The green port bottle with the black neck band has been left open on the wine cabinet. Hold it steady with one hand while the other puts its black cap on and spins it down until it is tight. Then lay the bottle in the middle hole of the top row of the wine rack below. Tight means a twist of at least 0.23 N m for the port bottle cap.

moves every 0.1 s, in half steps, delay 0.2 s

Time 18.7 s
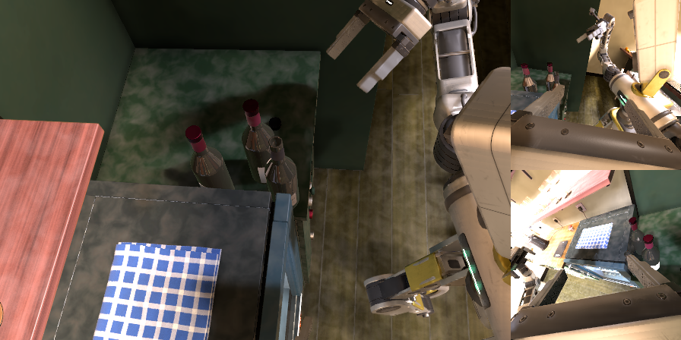C562 R519657373430553452468537587110e577689432 L514660273530525592595498470110e532706199

hold
R489506507506500499500 L499506508500498500500
R471518518517500496500 L497516520500496502500
R452530530527498492500 L493528535497494504500
R442538541536496491500e470482498 L493538550497492504500
R439544548540494489500e486480498 L490544557499488504500
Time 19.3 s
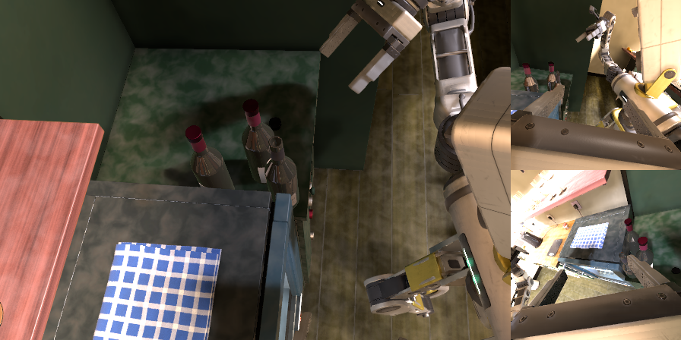C562 R515659376431558457469530590110e576689432 L514663276527526593596499472110e532707199

R443548551540490487494e488478496 L492548559499486506496
R444550553538486485500e484484498 L492550561499486504500
R446554559538482485496e486486498 L489552563499486504496
R451558562536478485500e488490498 L491550563499486504500
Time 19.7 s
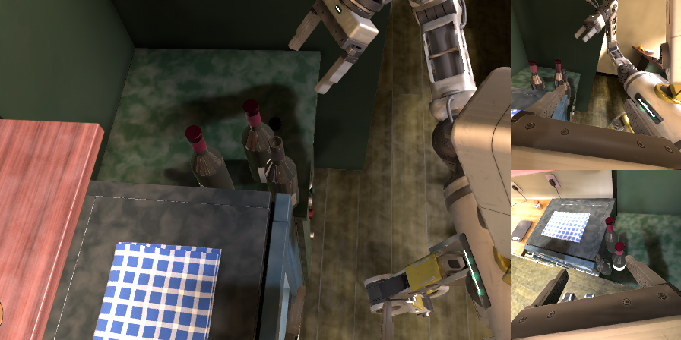C562 R502669386440575472464506593104e570685432 L512673289518528594598503480106e532711201

R455562563534474484495 L491550563501486504497
R459566563533470482500e496486497 L489550563502486502500
R463570564533466482495e499480496 L489548563502486502496
R469572564530462484500e490496499 L489546563502484502500
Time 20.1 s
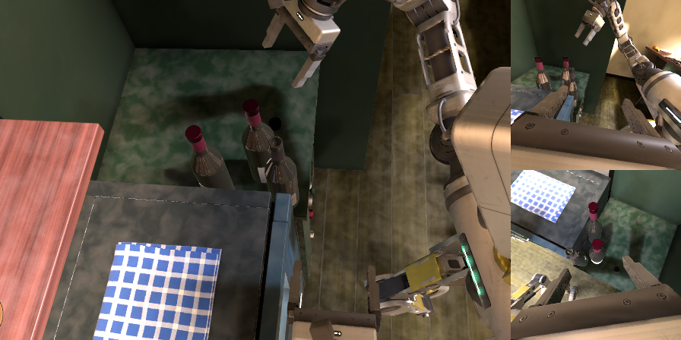C562 R492682400453587484447487584094e567682431 L510684303507528596599505491099e532717203

R473576563526458483495e482506500 L487548563504484503496
R476582559523454483500e482506500 L485548565504484501500
R481586554521450483496e488498498 L485546565504484501497
R485588548518448484500e488500498 L485542565504482501500
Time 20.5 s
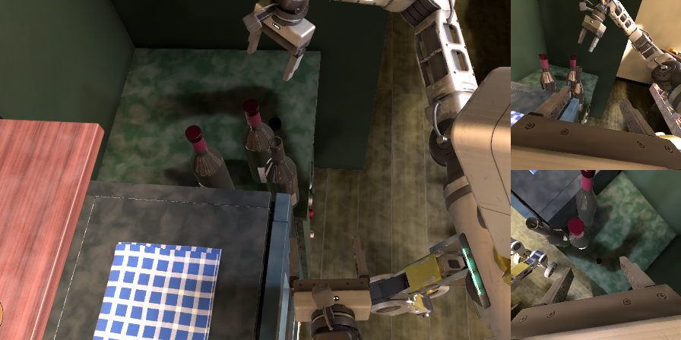C562 R485699413469595492423480561084e565681431 L507694317496526597600507502091e530721208

R490592545516446486495 L485542567504482501496
R491596539514444488500 L483542566504482501500
R493596533514444488495 L481540568506482499497
R496598526512442489500 L479536568506482499500
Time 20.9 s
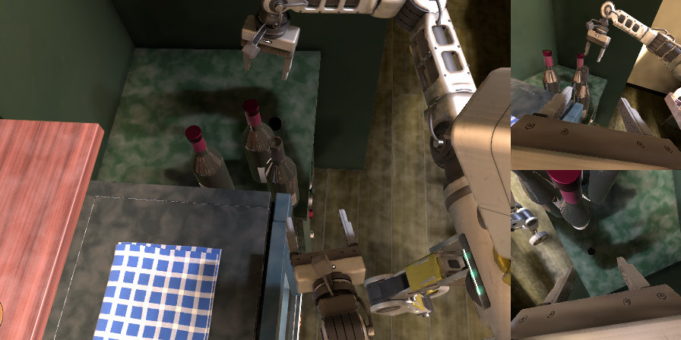C562 R482719424483598495404485524075e561683431 L504704332484523596599506515084e528726216

R497600520507442491500 L477534567506482499496
R500602512507442491500 L475534567506480499500
R501602506507442493500 L473532567506480499500
R502600500505442495500 L473526565506482499500
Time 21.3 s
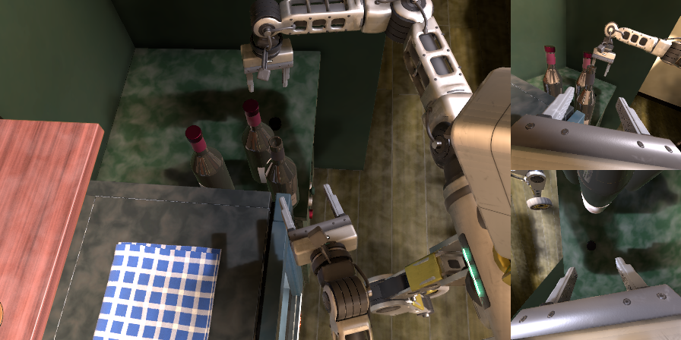C562 R481740429493600497402493480070e557691431 L499712347471519594596504528077e527735231

R503598496505444495500 L474522561506482499500
R501582494505454497500 L479518550504486499500
R501560492503466496500 L485512534504490499497
R501534494502480498500 L491506519502494498497
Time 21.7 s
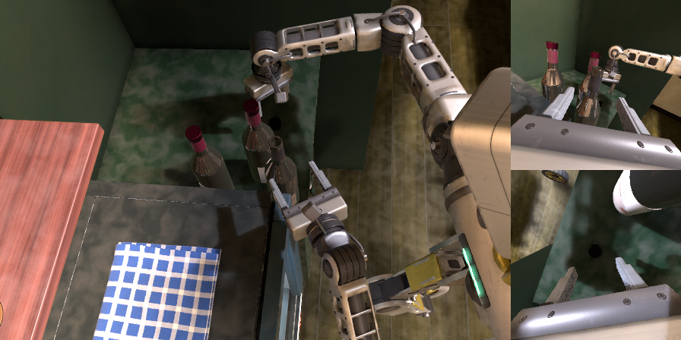C562 R482762429499600499419499441070e555701430 L494717361459515590591501541077e531743248

R500514498
L498500500
hold
hold
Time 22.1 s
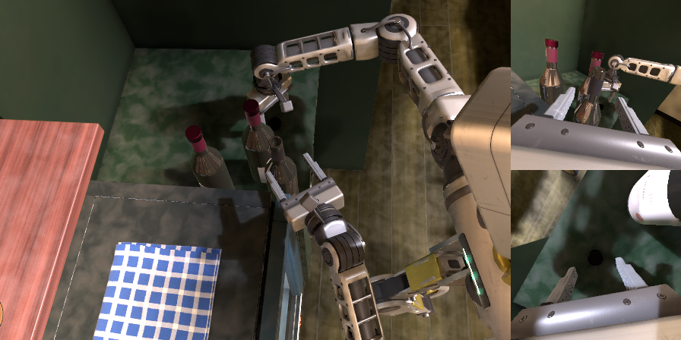C562 R482769428500600500427500432070e554706429 L492718364456514589590500544074e533745255

L500500500
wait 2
R500514500 L492504517
R500528502500500500492 L483506536500500500493
R500538502 L478508545
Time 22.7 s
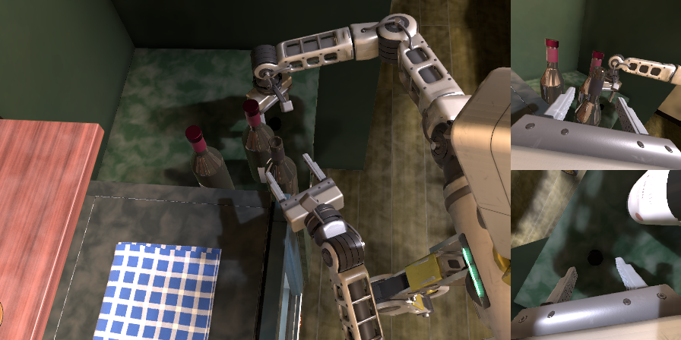C562 R482769428500600500427500432070e554705429 L492718364456514589590500544074e533745254

R502540500500500500493 L478508545500500500493
R502536500 L480508542
R500528502 L483506536
R500520500 L489504523e496486518
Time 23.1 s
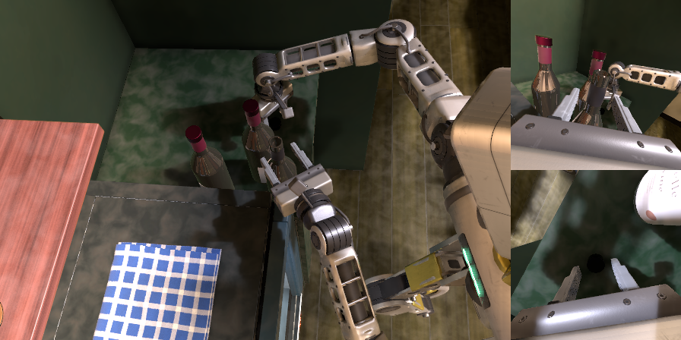C562 R482777428500600500427500432055e553709429 L487720374457514589590500544060e532743262

R500510500 L495500509e497492506
R500504500 L498500502e498498502
hold
hold
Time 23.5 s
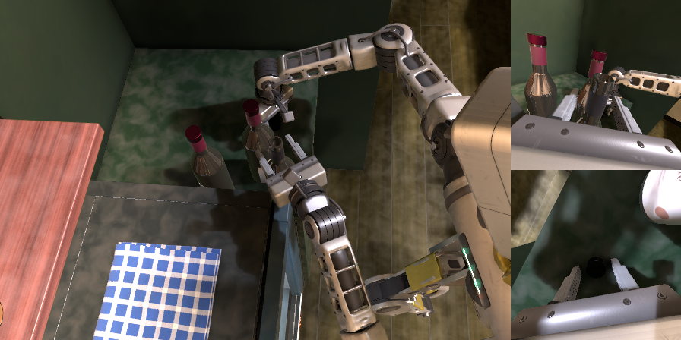C562 R482780429500600500427500432055e553711428 L485721378457514589590500544060e531740266

R500498500500500500460 L500498500500500500460
R500500500500500500460 L500500500500500500460
R500500500500500500462 L500500500500500500460
L500502500500500500471
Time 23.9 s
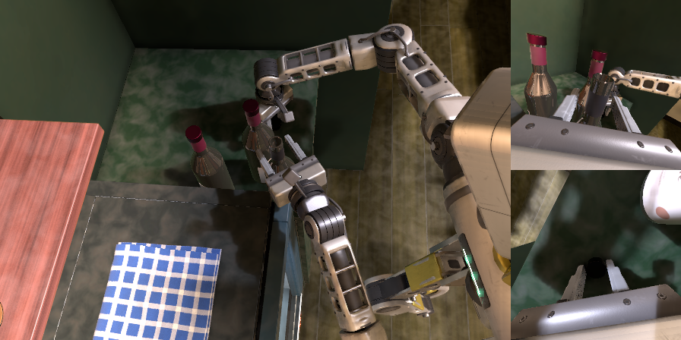C562 R482780429500600500427500432032e553711428 L485721378457514589590500544042e531740266

hold
hold
hold
hold
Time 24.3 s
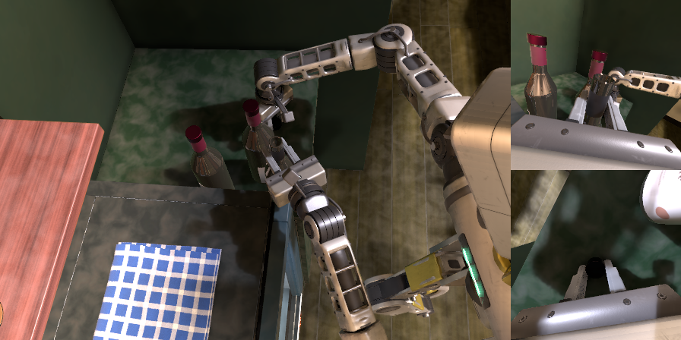C562 R482780429500600500427500432032e553711428 L485721378456514589590500544030e531740266

R500476500
R500448500501498504500
R496424501510490514500
R494412499517482521500
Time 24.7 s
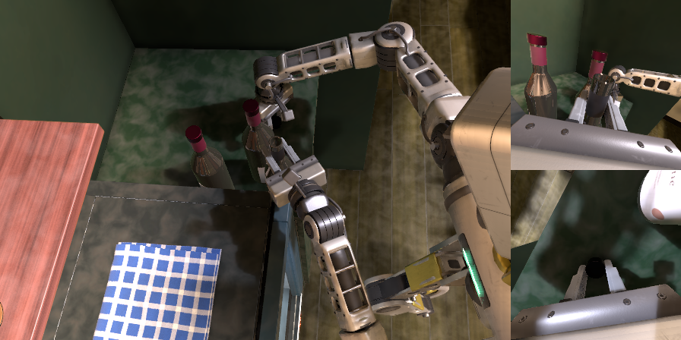C562 R482777429500600501427500432032e553710428 L485721378456514589590500544030e531740266

R495404493521478525500
R497402490523476525500
R504398486523474523500
R508396483523474521500
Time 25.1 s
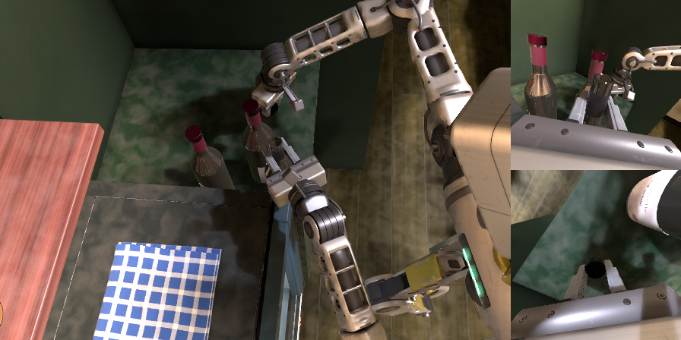C562 R481758428483598513437499422032e558685430 L485721378456514589590500544030e531740266

R513398476522474517500
R514400468521474511500
R518406456518474504500
R520414442512476498500
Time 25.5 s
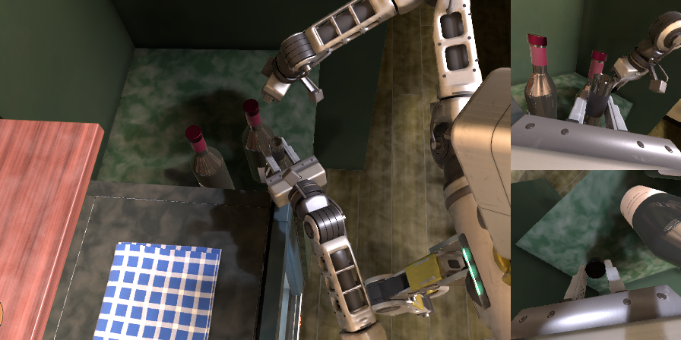C562 R484735423465591524453505412032e568662425 L485721378456514589590500544030e531740266

R520424430506478489500
R517432420500480482500
R512442411495482475500e470470482
R507450406490484470500e453466475
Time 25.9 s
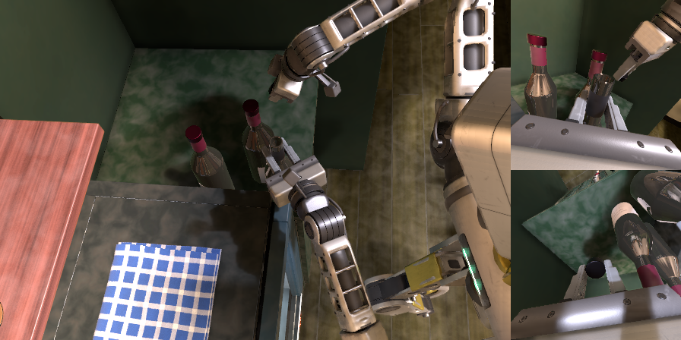C562 R488717409464590525470514406032e575653420 L485721378456513589590500544030e531740266

R501458403484486470500e439468472
R495462402480488469500
R491466406478490469500e423488473
R488474414478492471500e422504481
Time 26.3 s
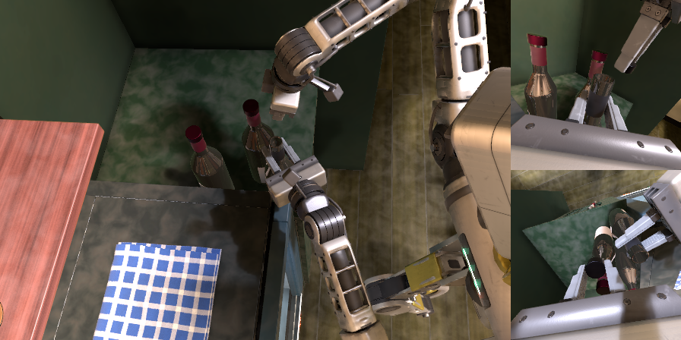C562 R489706389481597514484511402032e566646414 L485721378456513589590500544030e531740266

R490498442483496479500e440516494
R494520471489500488500e465516503
R497520490
hold
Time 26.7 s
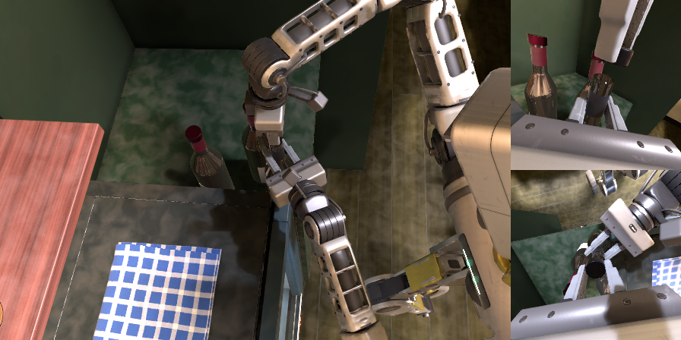C562 R488703373499600501490501400032e551645409 L485721378456513589590500544030e531740266

hold
hold
hold
R498510502
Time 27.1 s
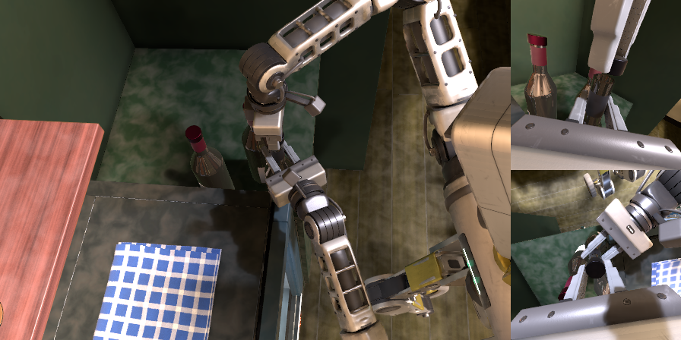C562 R487705373500600500490500401032e549646410 L485721378456513589590500544030e531740266

R495518503
R495522503
R498520502
R500520500
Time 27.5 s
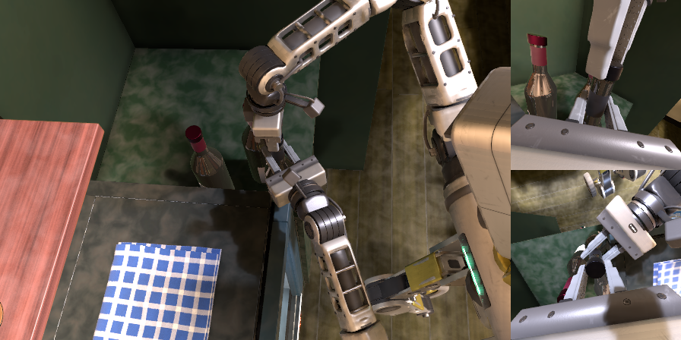C562 R487707373500600500490500401032e549647410 L485721378456513589590500544030e531740266

R500518500500504500500
R500512500500526500500
R500510500500554500500
R500510500498580498500
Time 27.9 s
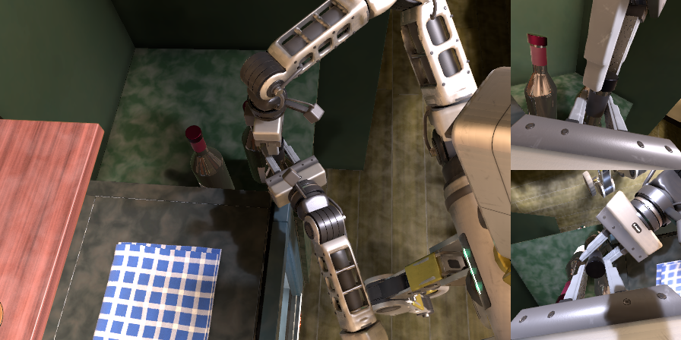C562 R487710373499600500486500401032e548648411 L485721378456513589590500544030e531740266

R500510500498598498500e501492490
R498508500500608500500e498500498
R498508500498610500500e498502502
R498508498498610500500e498502502
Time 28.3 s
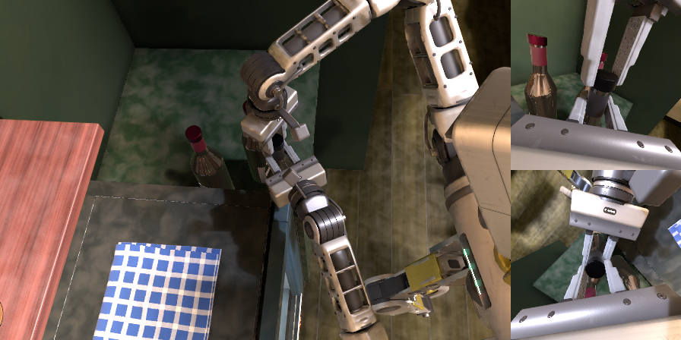C562 R487711373500600501431500427032e549645408 L485721378456513589590500544030e531740266

R498508498498610500500e498502502
R496508497498608500500e498502500
R496508497498608502500e498502502
R496508497498610502500e500504502
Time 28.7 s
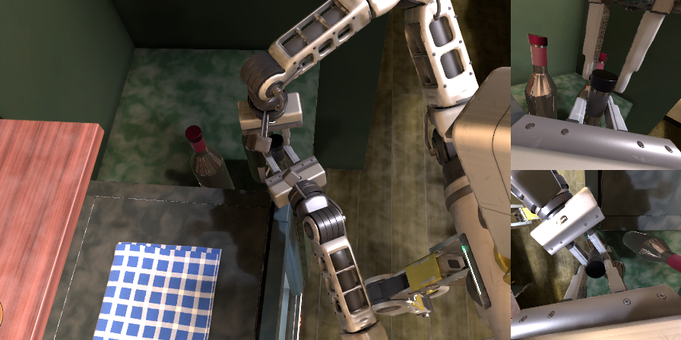C562 R487711373500600501400500500032e549645408 L484721378456513589590500544030e531740266

R496508499498610502500e500502502
R494508499500610502500e498502502
R494506499500608502500e498502502
R494506499500608502500e500502500
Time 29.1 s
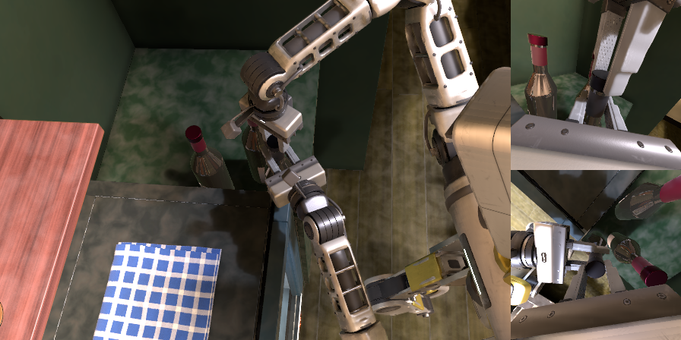C562 R487711373501600500431500572032e549645408 L484721378456514589590500544030e531740266

R494506501500610502500e500502500
R494506501500610502500e500502502
R494506501500610502500e500500502
R494506501500610502500e498500500
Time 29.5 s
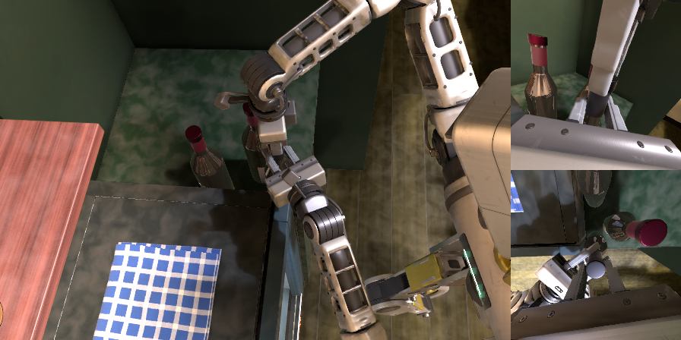C562 R487711373501600500504500600032e549645408 L484721378456514589590500544030e531740266

R494506501500610502500e500500500
R494506503500608502500e500500500
R494504503500608502500e500502502
R494504503500610502500e499506506
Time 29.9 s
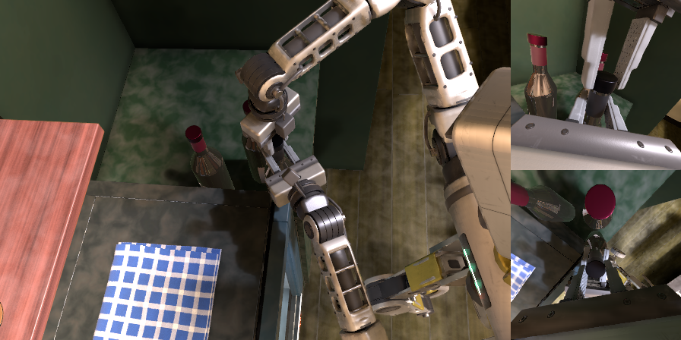C562 R487711373501600500575499566032e549645408 L484721378456514589590500544030e531740266

R495504503500608502500e500500500
R495504503502592502500e500502502
R495504503502572500500 L500502498500498500500
R495504503500544500500
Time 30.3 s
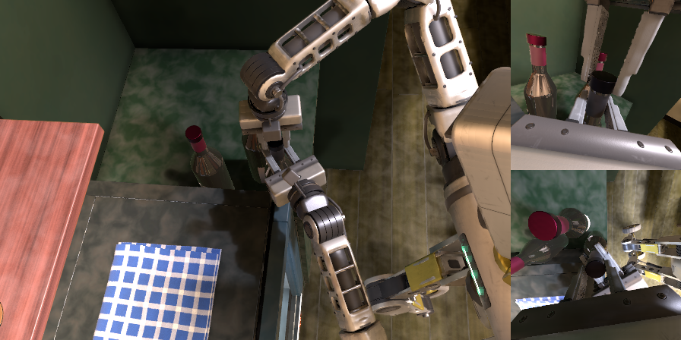C562 R487711373500600500600500495032e549645408 L485721378457514589590500543030e531739266

hold
hold
R497504504500528500500
R497504504500546500500e503490492
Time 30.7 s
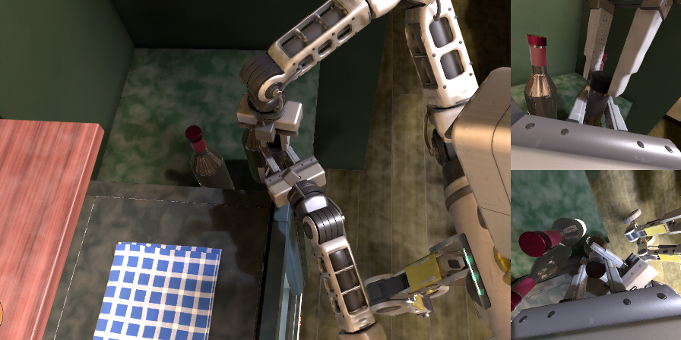C562 R487711373500600500596499472032e549644407 L484721378457514589590500543030e531739266

R498504502500536500500
hold
L500502502
hold
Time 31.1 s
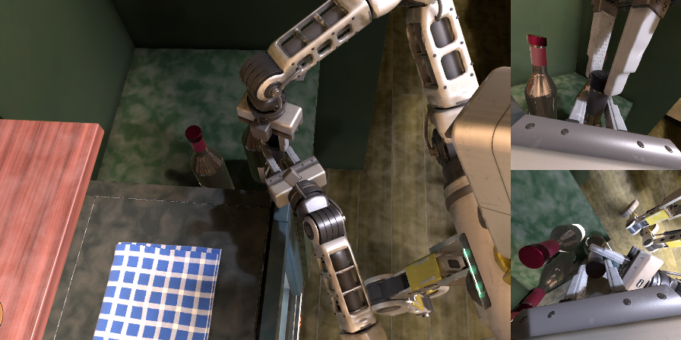C562 R487711373501600500588500453032e549643406 L485721378457514589590500543029e531740266

R498504500500504502520 L500502502500498500531
hold
R500502500500504500500
hold
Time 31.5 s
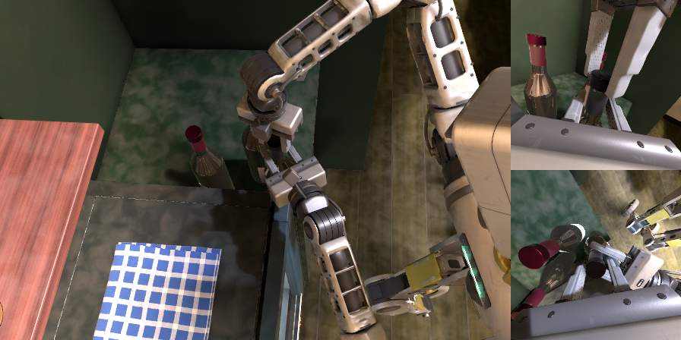C562 R487712373500600500588500453052e549643406 L485721378457514589590501543053e531739266

R500498500500498500500 L501496496
R498500500500476500500 L508492483
R500500500500452500500 L515488466
R500500500500430500500 L525482447
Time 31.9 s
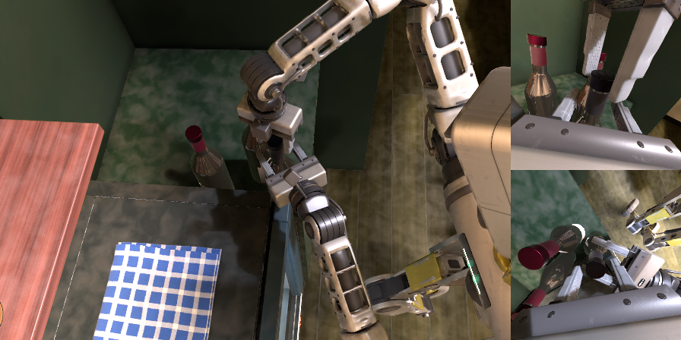C562 R487711373500600500589500454052e550643406 L485721378456514589590500544060e531740266

R500500500500412500500 L532482432498500498500
R500502500500406500500e491532523 L529494421493504495500e490502426
R500502500500404500500 L524508414485510490500
R500500500500404500500 L522518412482512487500
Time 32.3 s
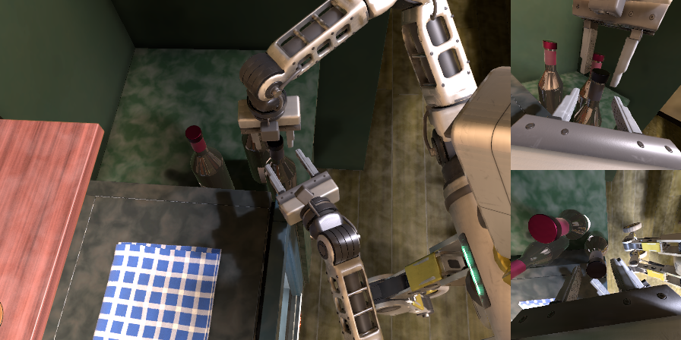C562 R487711373500600500600500509052e548647410 L491717365457515589590500544060e532744258

R500500500500404502500 L524522412480512487500
R500500500500404502500 L523522416478510487500
R500500500502406500500 L521522422480508487500
R500500500500420500500e490520511 L517518438485506490500
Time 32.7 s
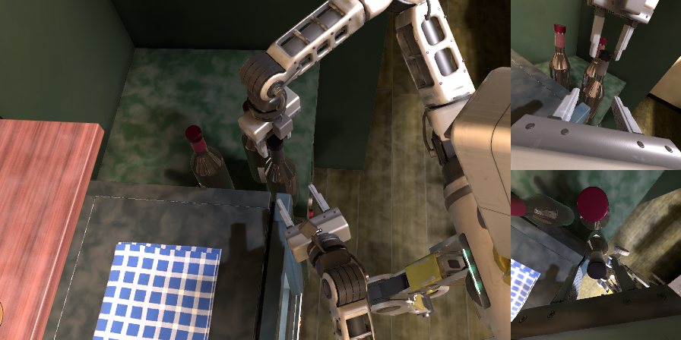C562 R487712373500600500569500572052e546653414 L496721346465531589593497537060e529740238

R500502500500438500500 L512512457489504492500
R498510502499458506500 L507506481
R498518500500472512500
R498522500500478516500 L500500500
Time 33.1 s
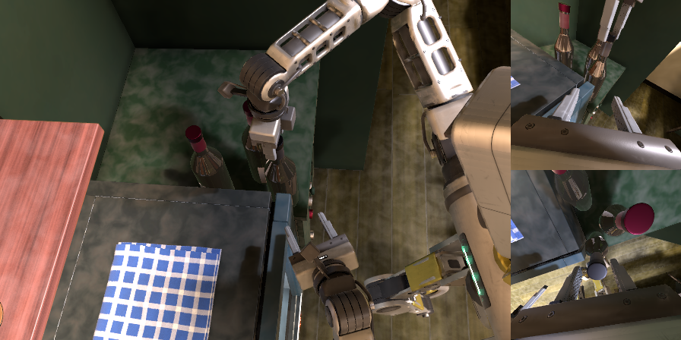C562 R487712373499600500521500598052e545656416 L499724334471542586594495534060e530736226

R496526499500476518500
R496528499499474520500
R496528499499472520500 L500500500
R496526499500472518500
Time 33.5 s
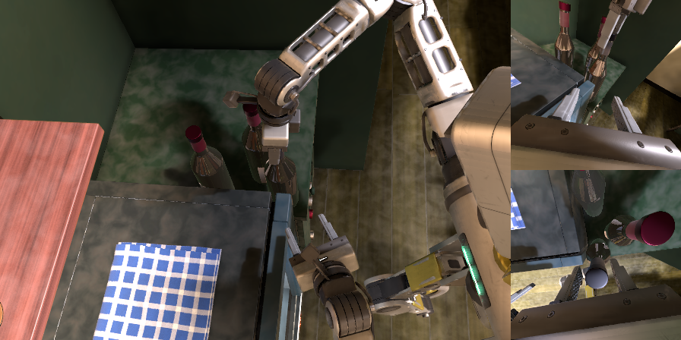C562 R486717373487599498502502600052e547662420 L499724334471542586594495534060e530736225

R496526499500474518500
R498522500500478516500
R498516500500484514500
R498510498501490508500
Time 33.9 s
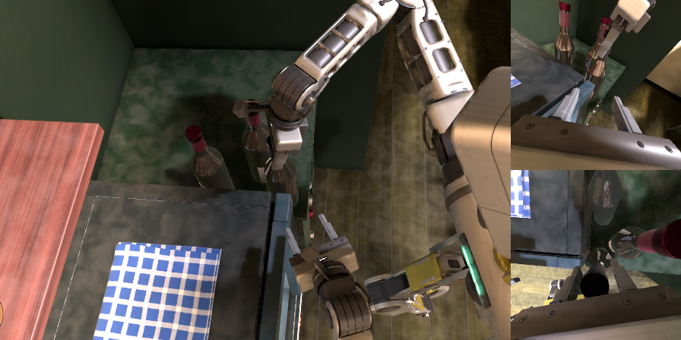C562 R485723373474596494482501598052e551671425 L499724334471542586594495534060e530736225

hold
hold
hold
R500500500500502498460
R500500500500502500460
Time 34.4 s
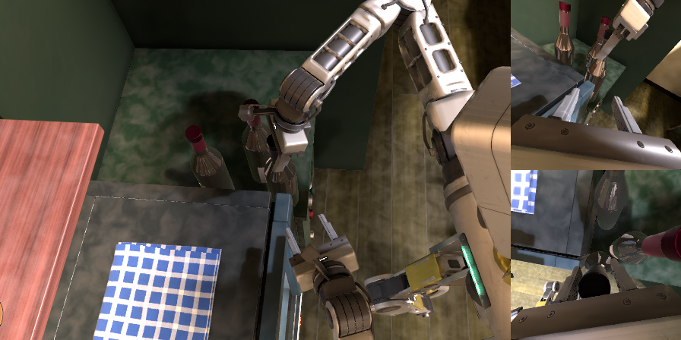C562 R485725373470595493475500597052e553676428 L499724334471542586594495534060e530736225

R500500500500500500460
R502500500498500500490
R504488503498498500490
R511468508498496500490
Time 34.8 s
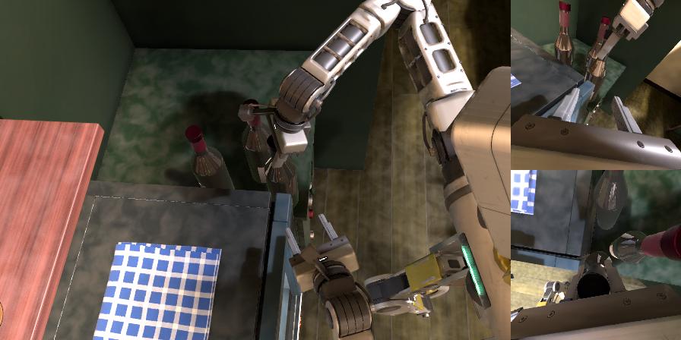C562 R485724373470595493476500597032e553676427 L499724334471542586594495534060e530736225

R527452522492494499500
R551456537486488498500
R572468548479484493500e519666509
R579482555475482489500e519656491
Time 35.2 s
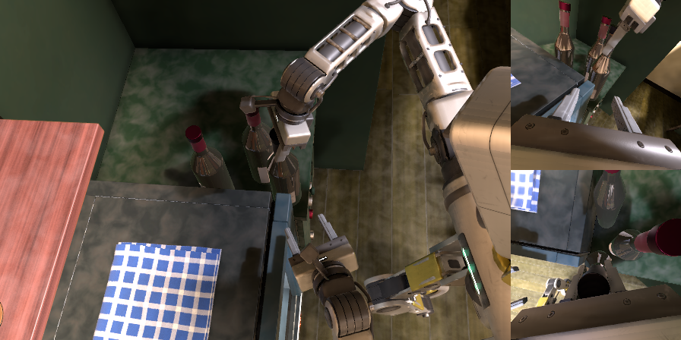C562 R488720375471595489473503596032e555682429 L499724334471542586594495534060e530736225

R581496557472482486500e536622485
R576510553470482486500e556578487
R568520548468486486500e577538494
R559532540466488483500e583518497
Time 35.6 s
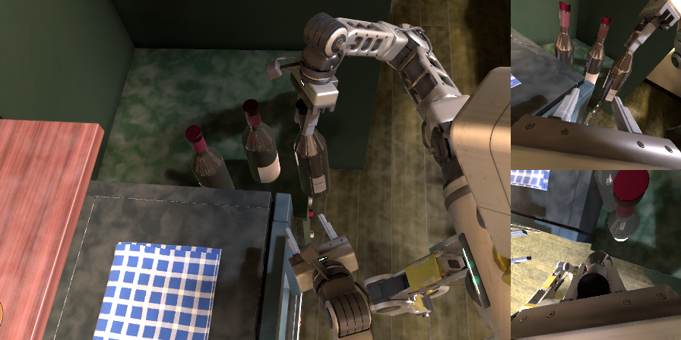C562 R504717386479593469462522590032e561716429 L499724334471542586594495534060e530736225

R552542535464490481500e575514494
R542552530463492479500e570504493
R537560523463494479500e561492494
R530570516463496479500e545498492
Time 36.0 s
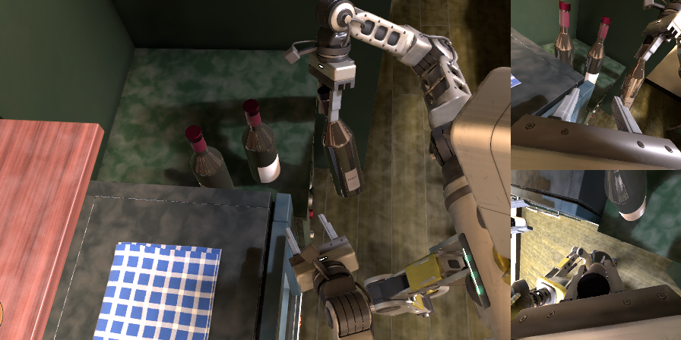C562 R516725396493584447458546578032e577723427 L499725334471542586594495534060e530736225

R524576513461500478500e528510490
R525578507461504478500e517514490
R532580504461506476500e521502495
R536578505461510478500e519502495
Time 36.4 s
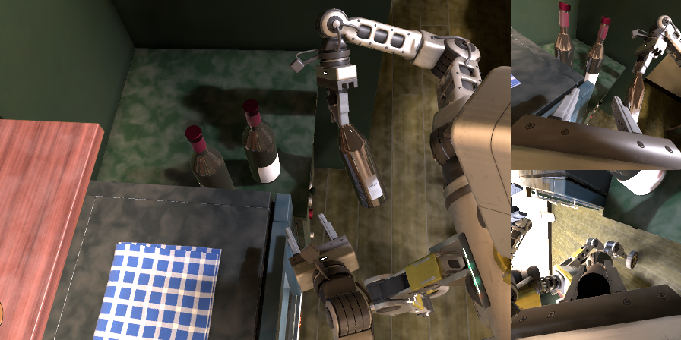C562 R523741400506568427464570562032e588723425 L499724334471542586594495534060e530736225

R535574509462514481500e514514490
R533568511464520483500
R533564513466524485500
R535558513465526487500e510520485
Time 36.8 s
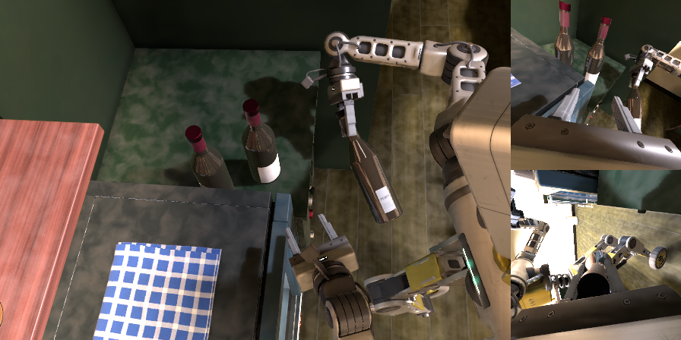C562 R530759402506547412479587545032e593726423 L499724334471542586594495534060e530736225

R534552515467528491500e510516487
R532548518471532494500e511524481
R528542520473534494500
R528536518472534496500
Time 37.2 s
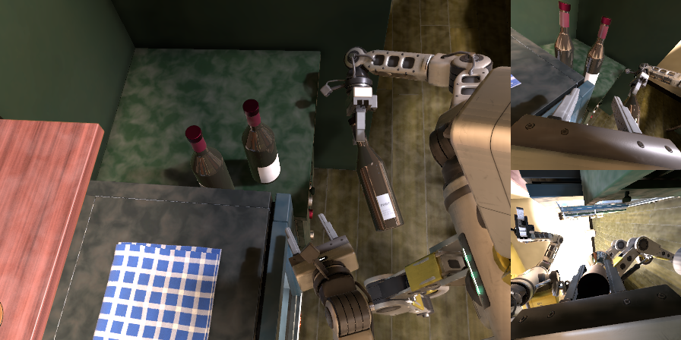C562 R537774405490529405492595530032e596730419 L499724334471542586594495534060e530736225

R528534518474534498500
R528530520476536501500
R525526522477538503500
R525524522479538505500
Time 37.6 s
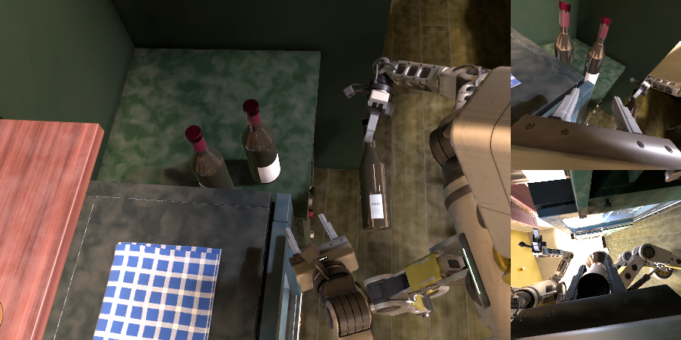C562 R543784410465517408501598518032e600736413 L499724334471542586594495534060e530736225

R525522524481538505500
R525518524483536506500
R525516524483538506500
R525514524485538508500
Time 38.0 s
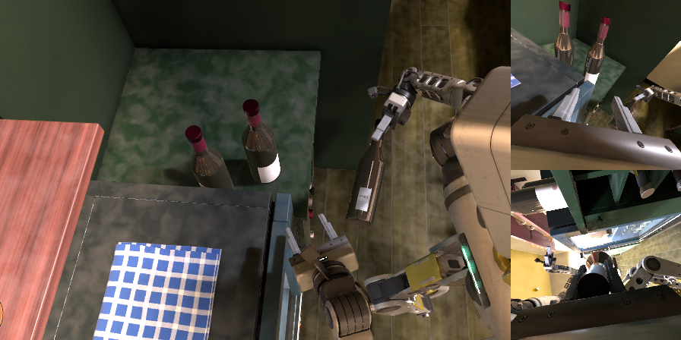C562 R549791416440509421503600509032e603741407 L499724334471542586594495534060e530736225

R525514526487538508500
R525512526487538508500
R525510526488538511500
R523508525490538511500
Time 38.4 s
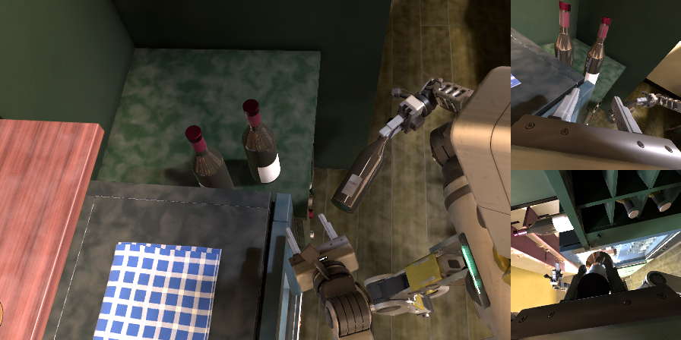C562 R554797422419505442503600504032e606745401 L499724334471542586594495534060e530736225

R523506525490538511500
R525506526490538511500
R526504528492538511500
R526504528494538511500
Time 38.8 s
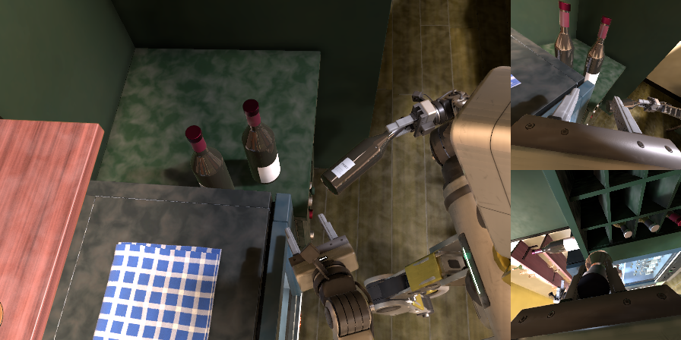C562 R560801428405501468501600501032e608748396 L499724334471542586594495534060e530736225

R526502528496540512500
R525500526496540512500
R525498526497538510500
R523498521497530510500
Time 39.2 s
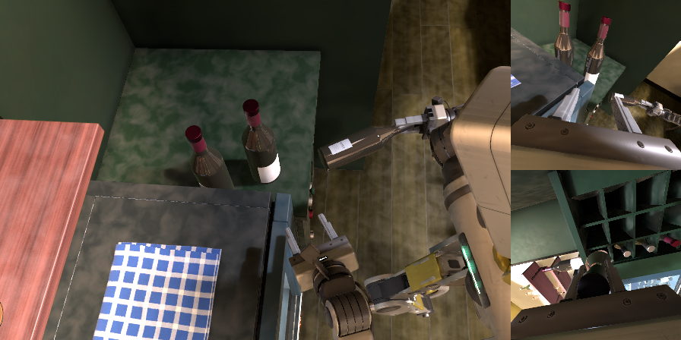C562 R566804435400500498500600500032e611750389 L499724334471542586594495534060e530736225

R518496517498524512500
R509492509498514512500
hold
hold
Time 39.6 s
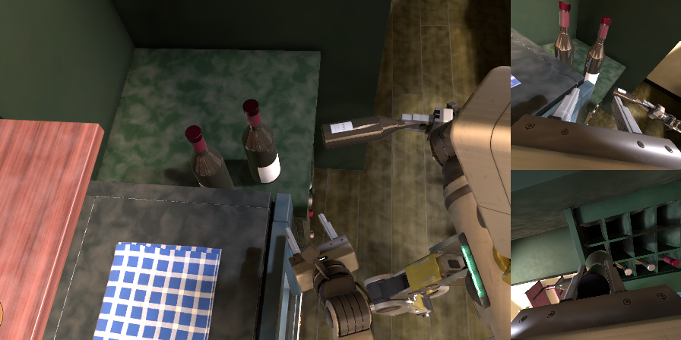C562 R572806440403500523500600500032e614751382 L499724334471542586594495534060e530736225

R498490498500498514500
R498490498500500516500
hold
R496488497500500512500
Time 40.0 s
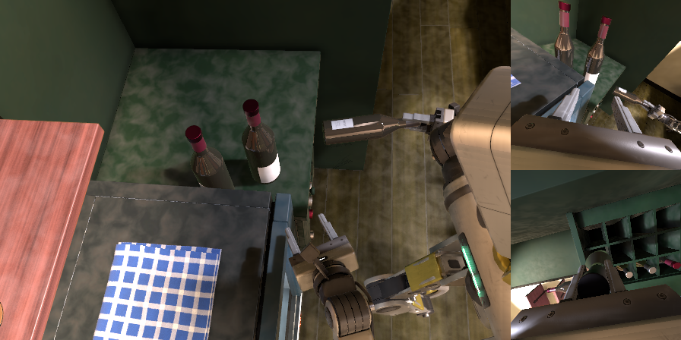C562 R572806441403499524499600500032e614752382 L499724334471542586594495534060e530736225

R498488498500500512500
R498490498500500514500
hold
R496488497
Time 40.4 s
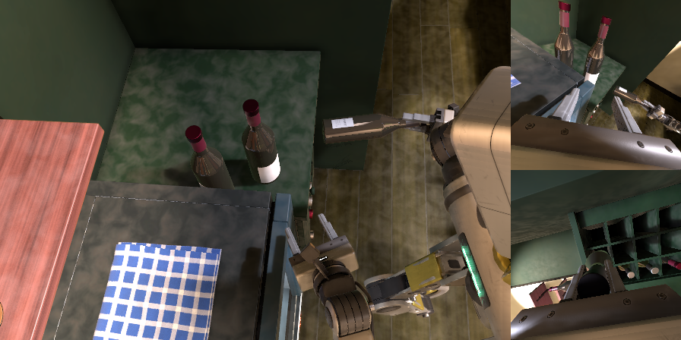C562 R572806441403497525497600500032e612752383 L499724334471542586594495534060e530736225

hold
hold
hold
R498488498498500512500
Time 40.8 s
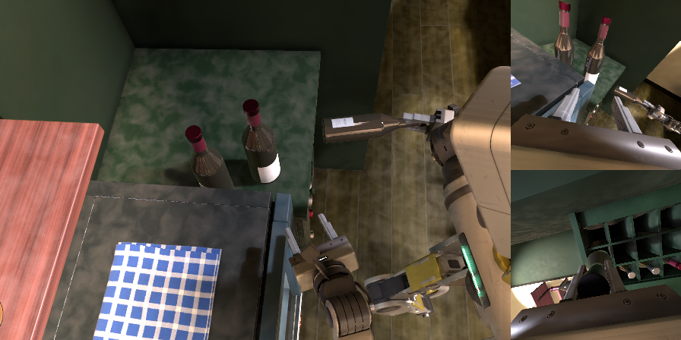C562 R572806441403496525496600500032e611753383 L499724334471542586594495534060e530736225

R486488496
R465486491
R447484487501502508500
R439482486501504508500
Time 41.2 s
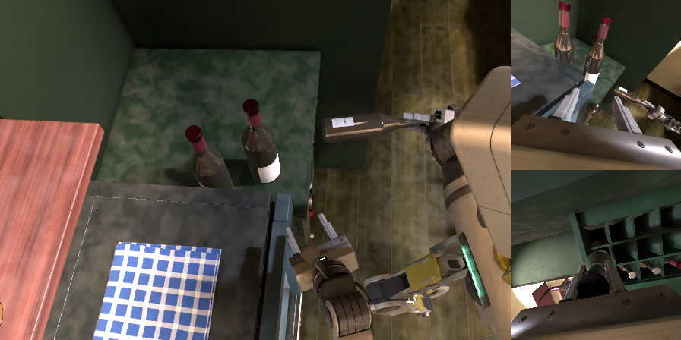C562 R571806441403495525495600499032e612753383 L499724334471542586594495534060e530736225

R437484485499504510500
R435486485498504512500e495510461
R435488485498506512500e489514464
R435490487500506512500e480514469
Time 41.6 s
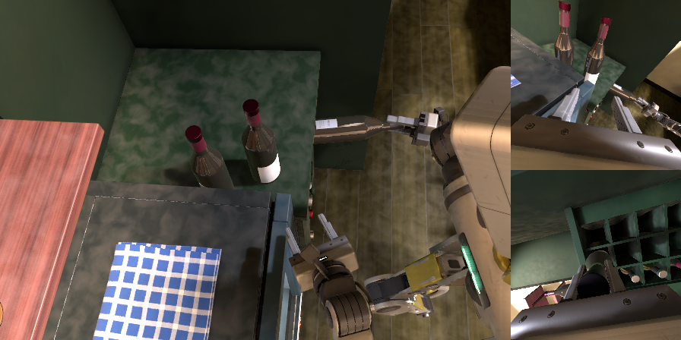C562 R559805438404497528497600500032e615753374 L499724334471542586594495534060e530736225

R435490489500506512500e473516474
R435492489500506512500e471516476
R435490489500506512500e470516480
R435490491500506512500e466518481
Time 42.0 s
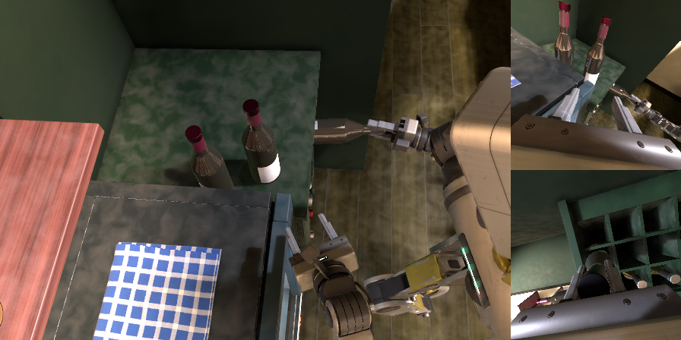C562 R545805436406498534498600500032e614756367 L499724334471542586594495534060e530736225

R434490495500504512500e464520483
R436492497502504512500e461520489
R436490497502504512500e459518492
R437490500500504512500e456516494
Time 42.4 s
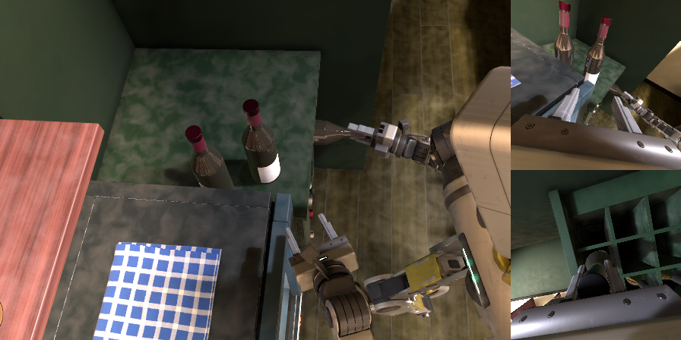C562 R531805434408498539498600499032e608760364 L499725334471542586594495534060e530736225

R437492502e456516498
R439494504502500512500e457514504
R441494502502500512500e457512506
R445494505e455510506
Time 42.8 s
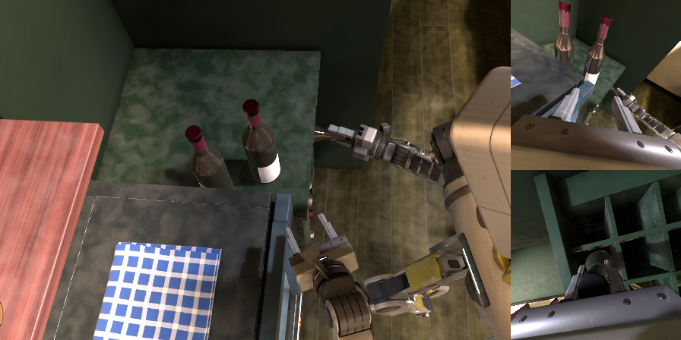C562 R518805435409498542497600499032e601764363 L499725334471542586594495534060e530736225

R445494507e455510506
R445494507e453508508
R449496505501500510500e455506506
R455498504e457504506
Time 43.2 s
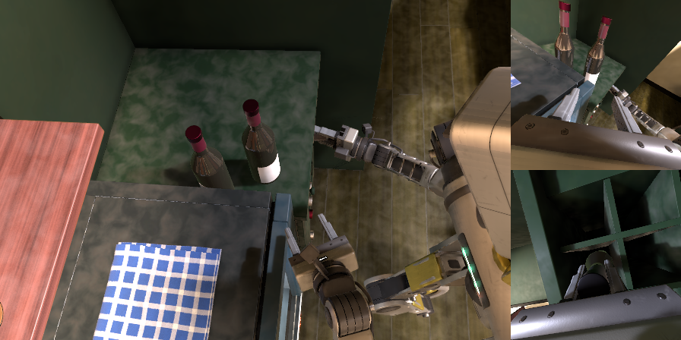C562 R505806436409497542497600500032e592767366 L499725334471542586594495534060e530736225

R466502501e463502505
R474502500503500508500e469500504
R486500502e478498501
Re490500499
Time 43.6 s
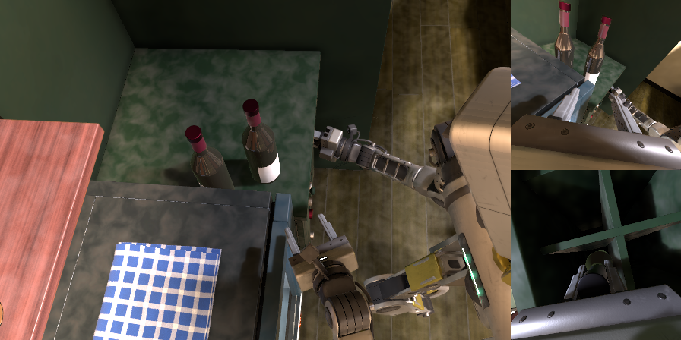C562 R495807437410498543497600499032e584768368 L499725334471542586594495534060e530736225

R500494500
hold
hold
R500496498500500498511
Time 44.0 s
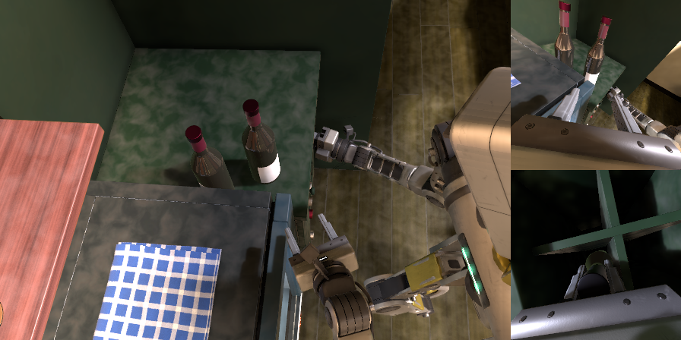C562 R493808437410498543497600500032e582768369 L499724334471542586594495534060e530736225

hold
R502500498502500502500
hold
R510502497
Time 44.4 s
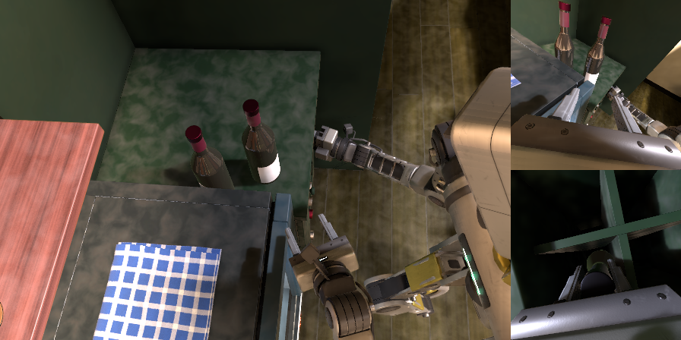C562 R493807437409499542499600500043e583768369 L499724334471542586594495534060e530736225

R523500491
R537502483500500500520
R548502476
R560498476500494500529e545490478
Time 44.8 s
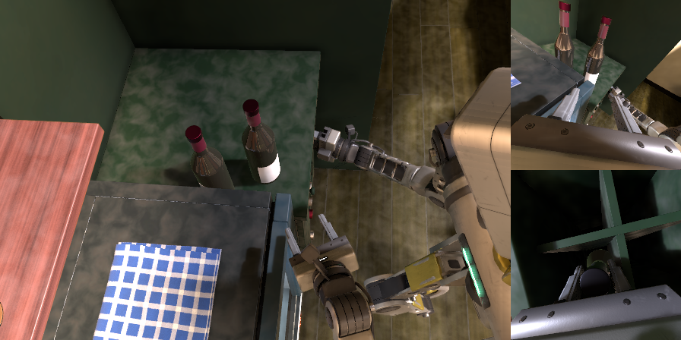C562 R495808436410498543498600500043e584768368 L499724334471542586594495534060e530736225

R576502474498486498500
R592510474497478495509
R584490479500472500500
R571488483500474498504
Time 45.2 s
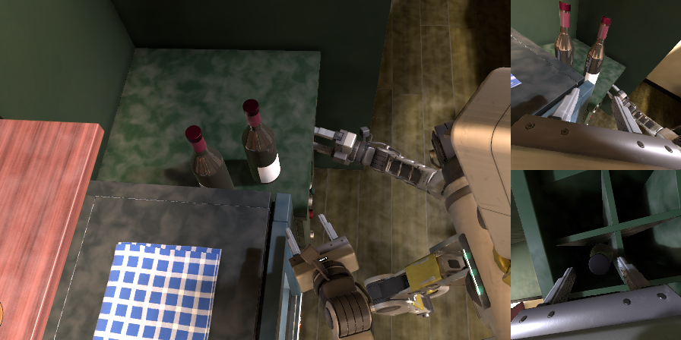C562 R508807431408498538498600500077e594766364 L499725334471542586594495534060e530736225

R554492487500480498500
R533494492502488500500
hold
R502500500
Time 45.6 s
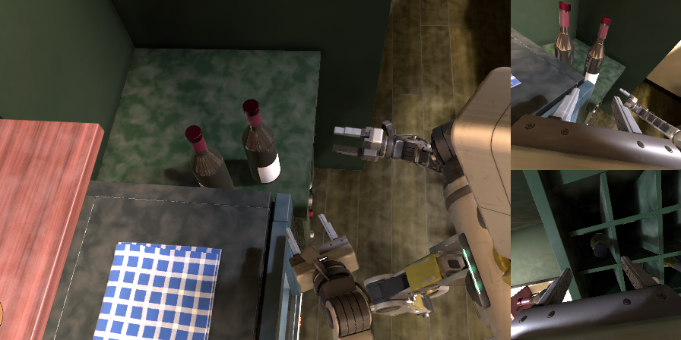C562 R523805428402499521499600500089e607760369 L499724334471542586594495534060e530736225

R500500500
hold
hold
hold
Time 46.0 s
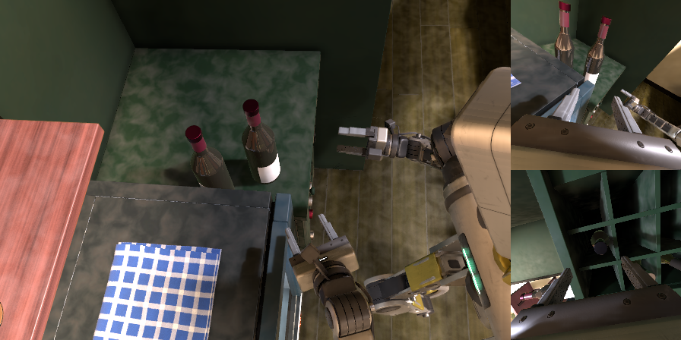C562 R525805427402498519498600500089e608759370 L499724334471542586594495534060e530736225

hold
hold
hold
hold
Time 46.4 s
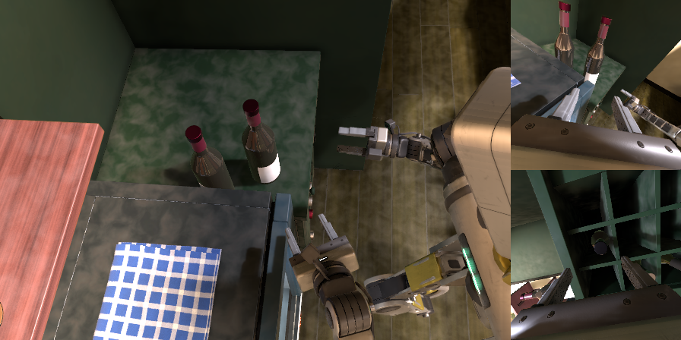C562 R525805427402498519498600500089e608759370 L499724334471542586594495534060e530736225

hold
hold
hold
hold
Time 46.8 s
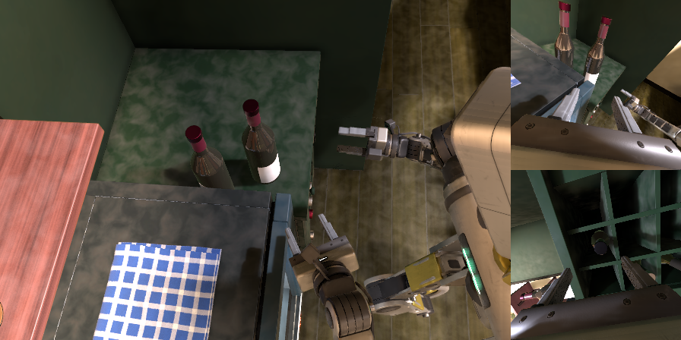C562 R525805427402498519498600500089e608759370 L499724334471542586594495534060e530736225

done
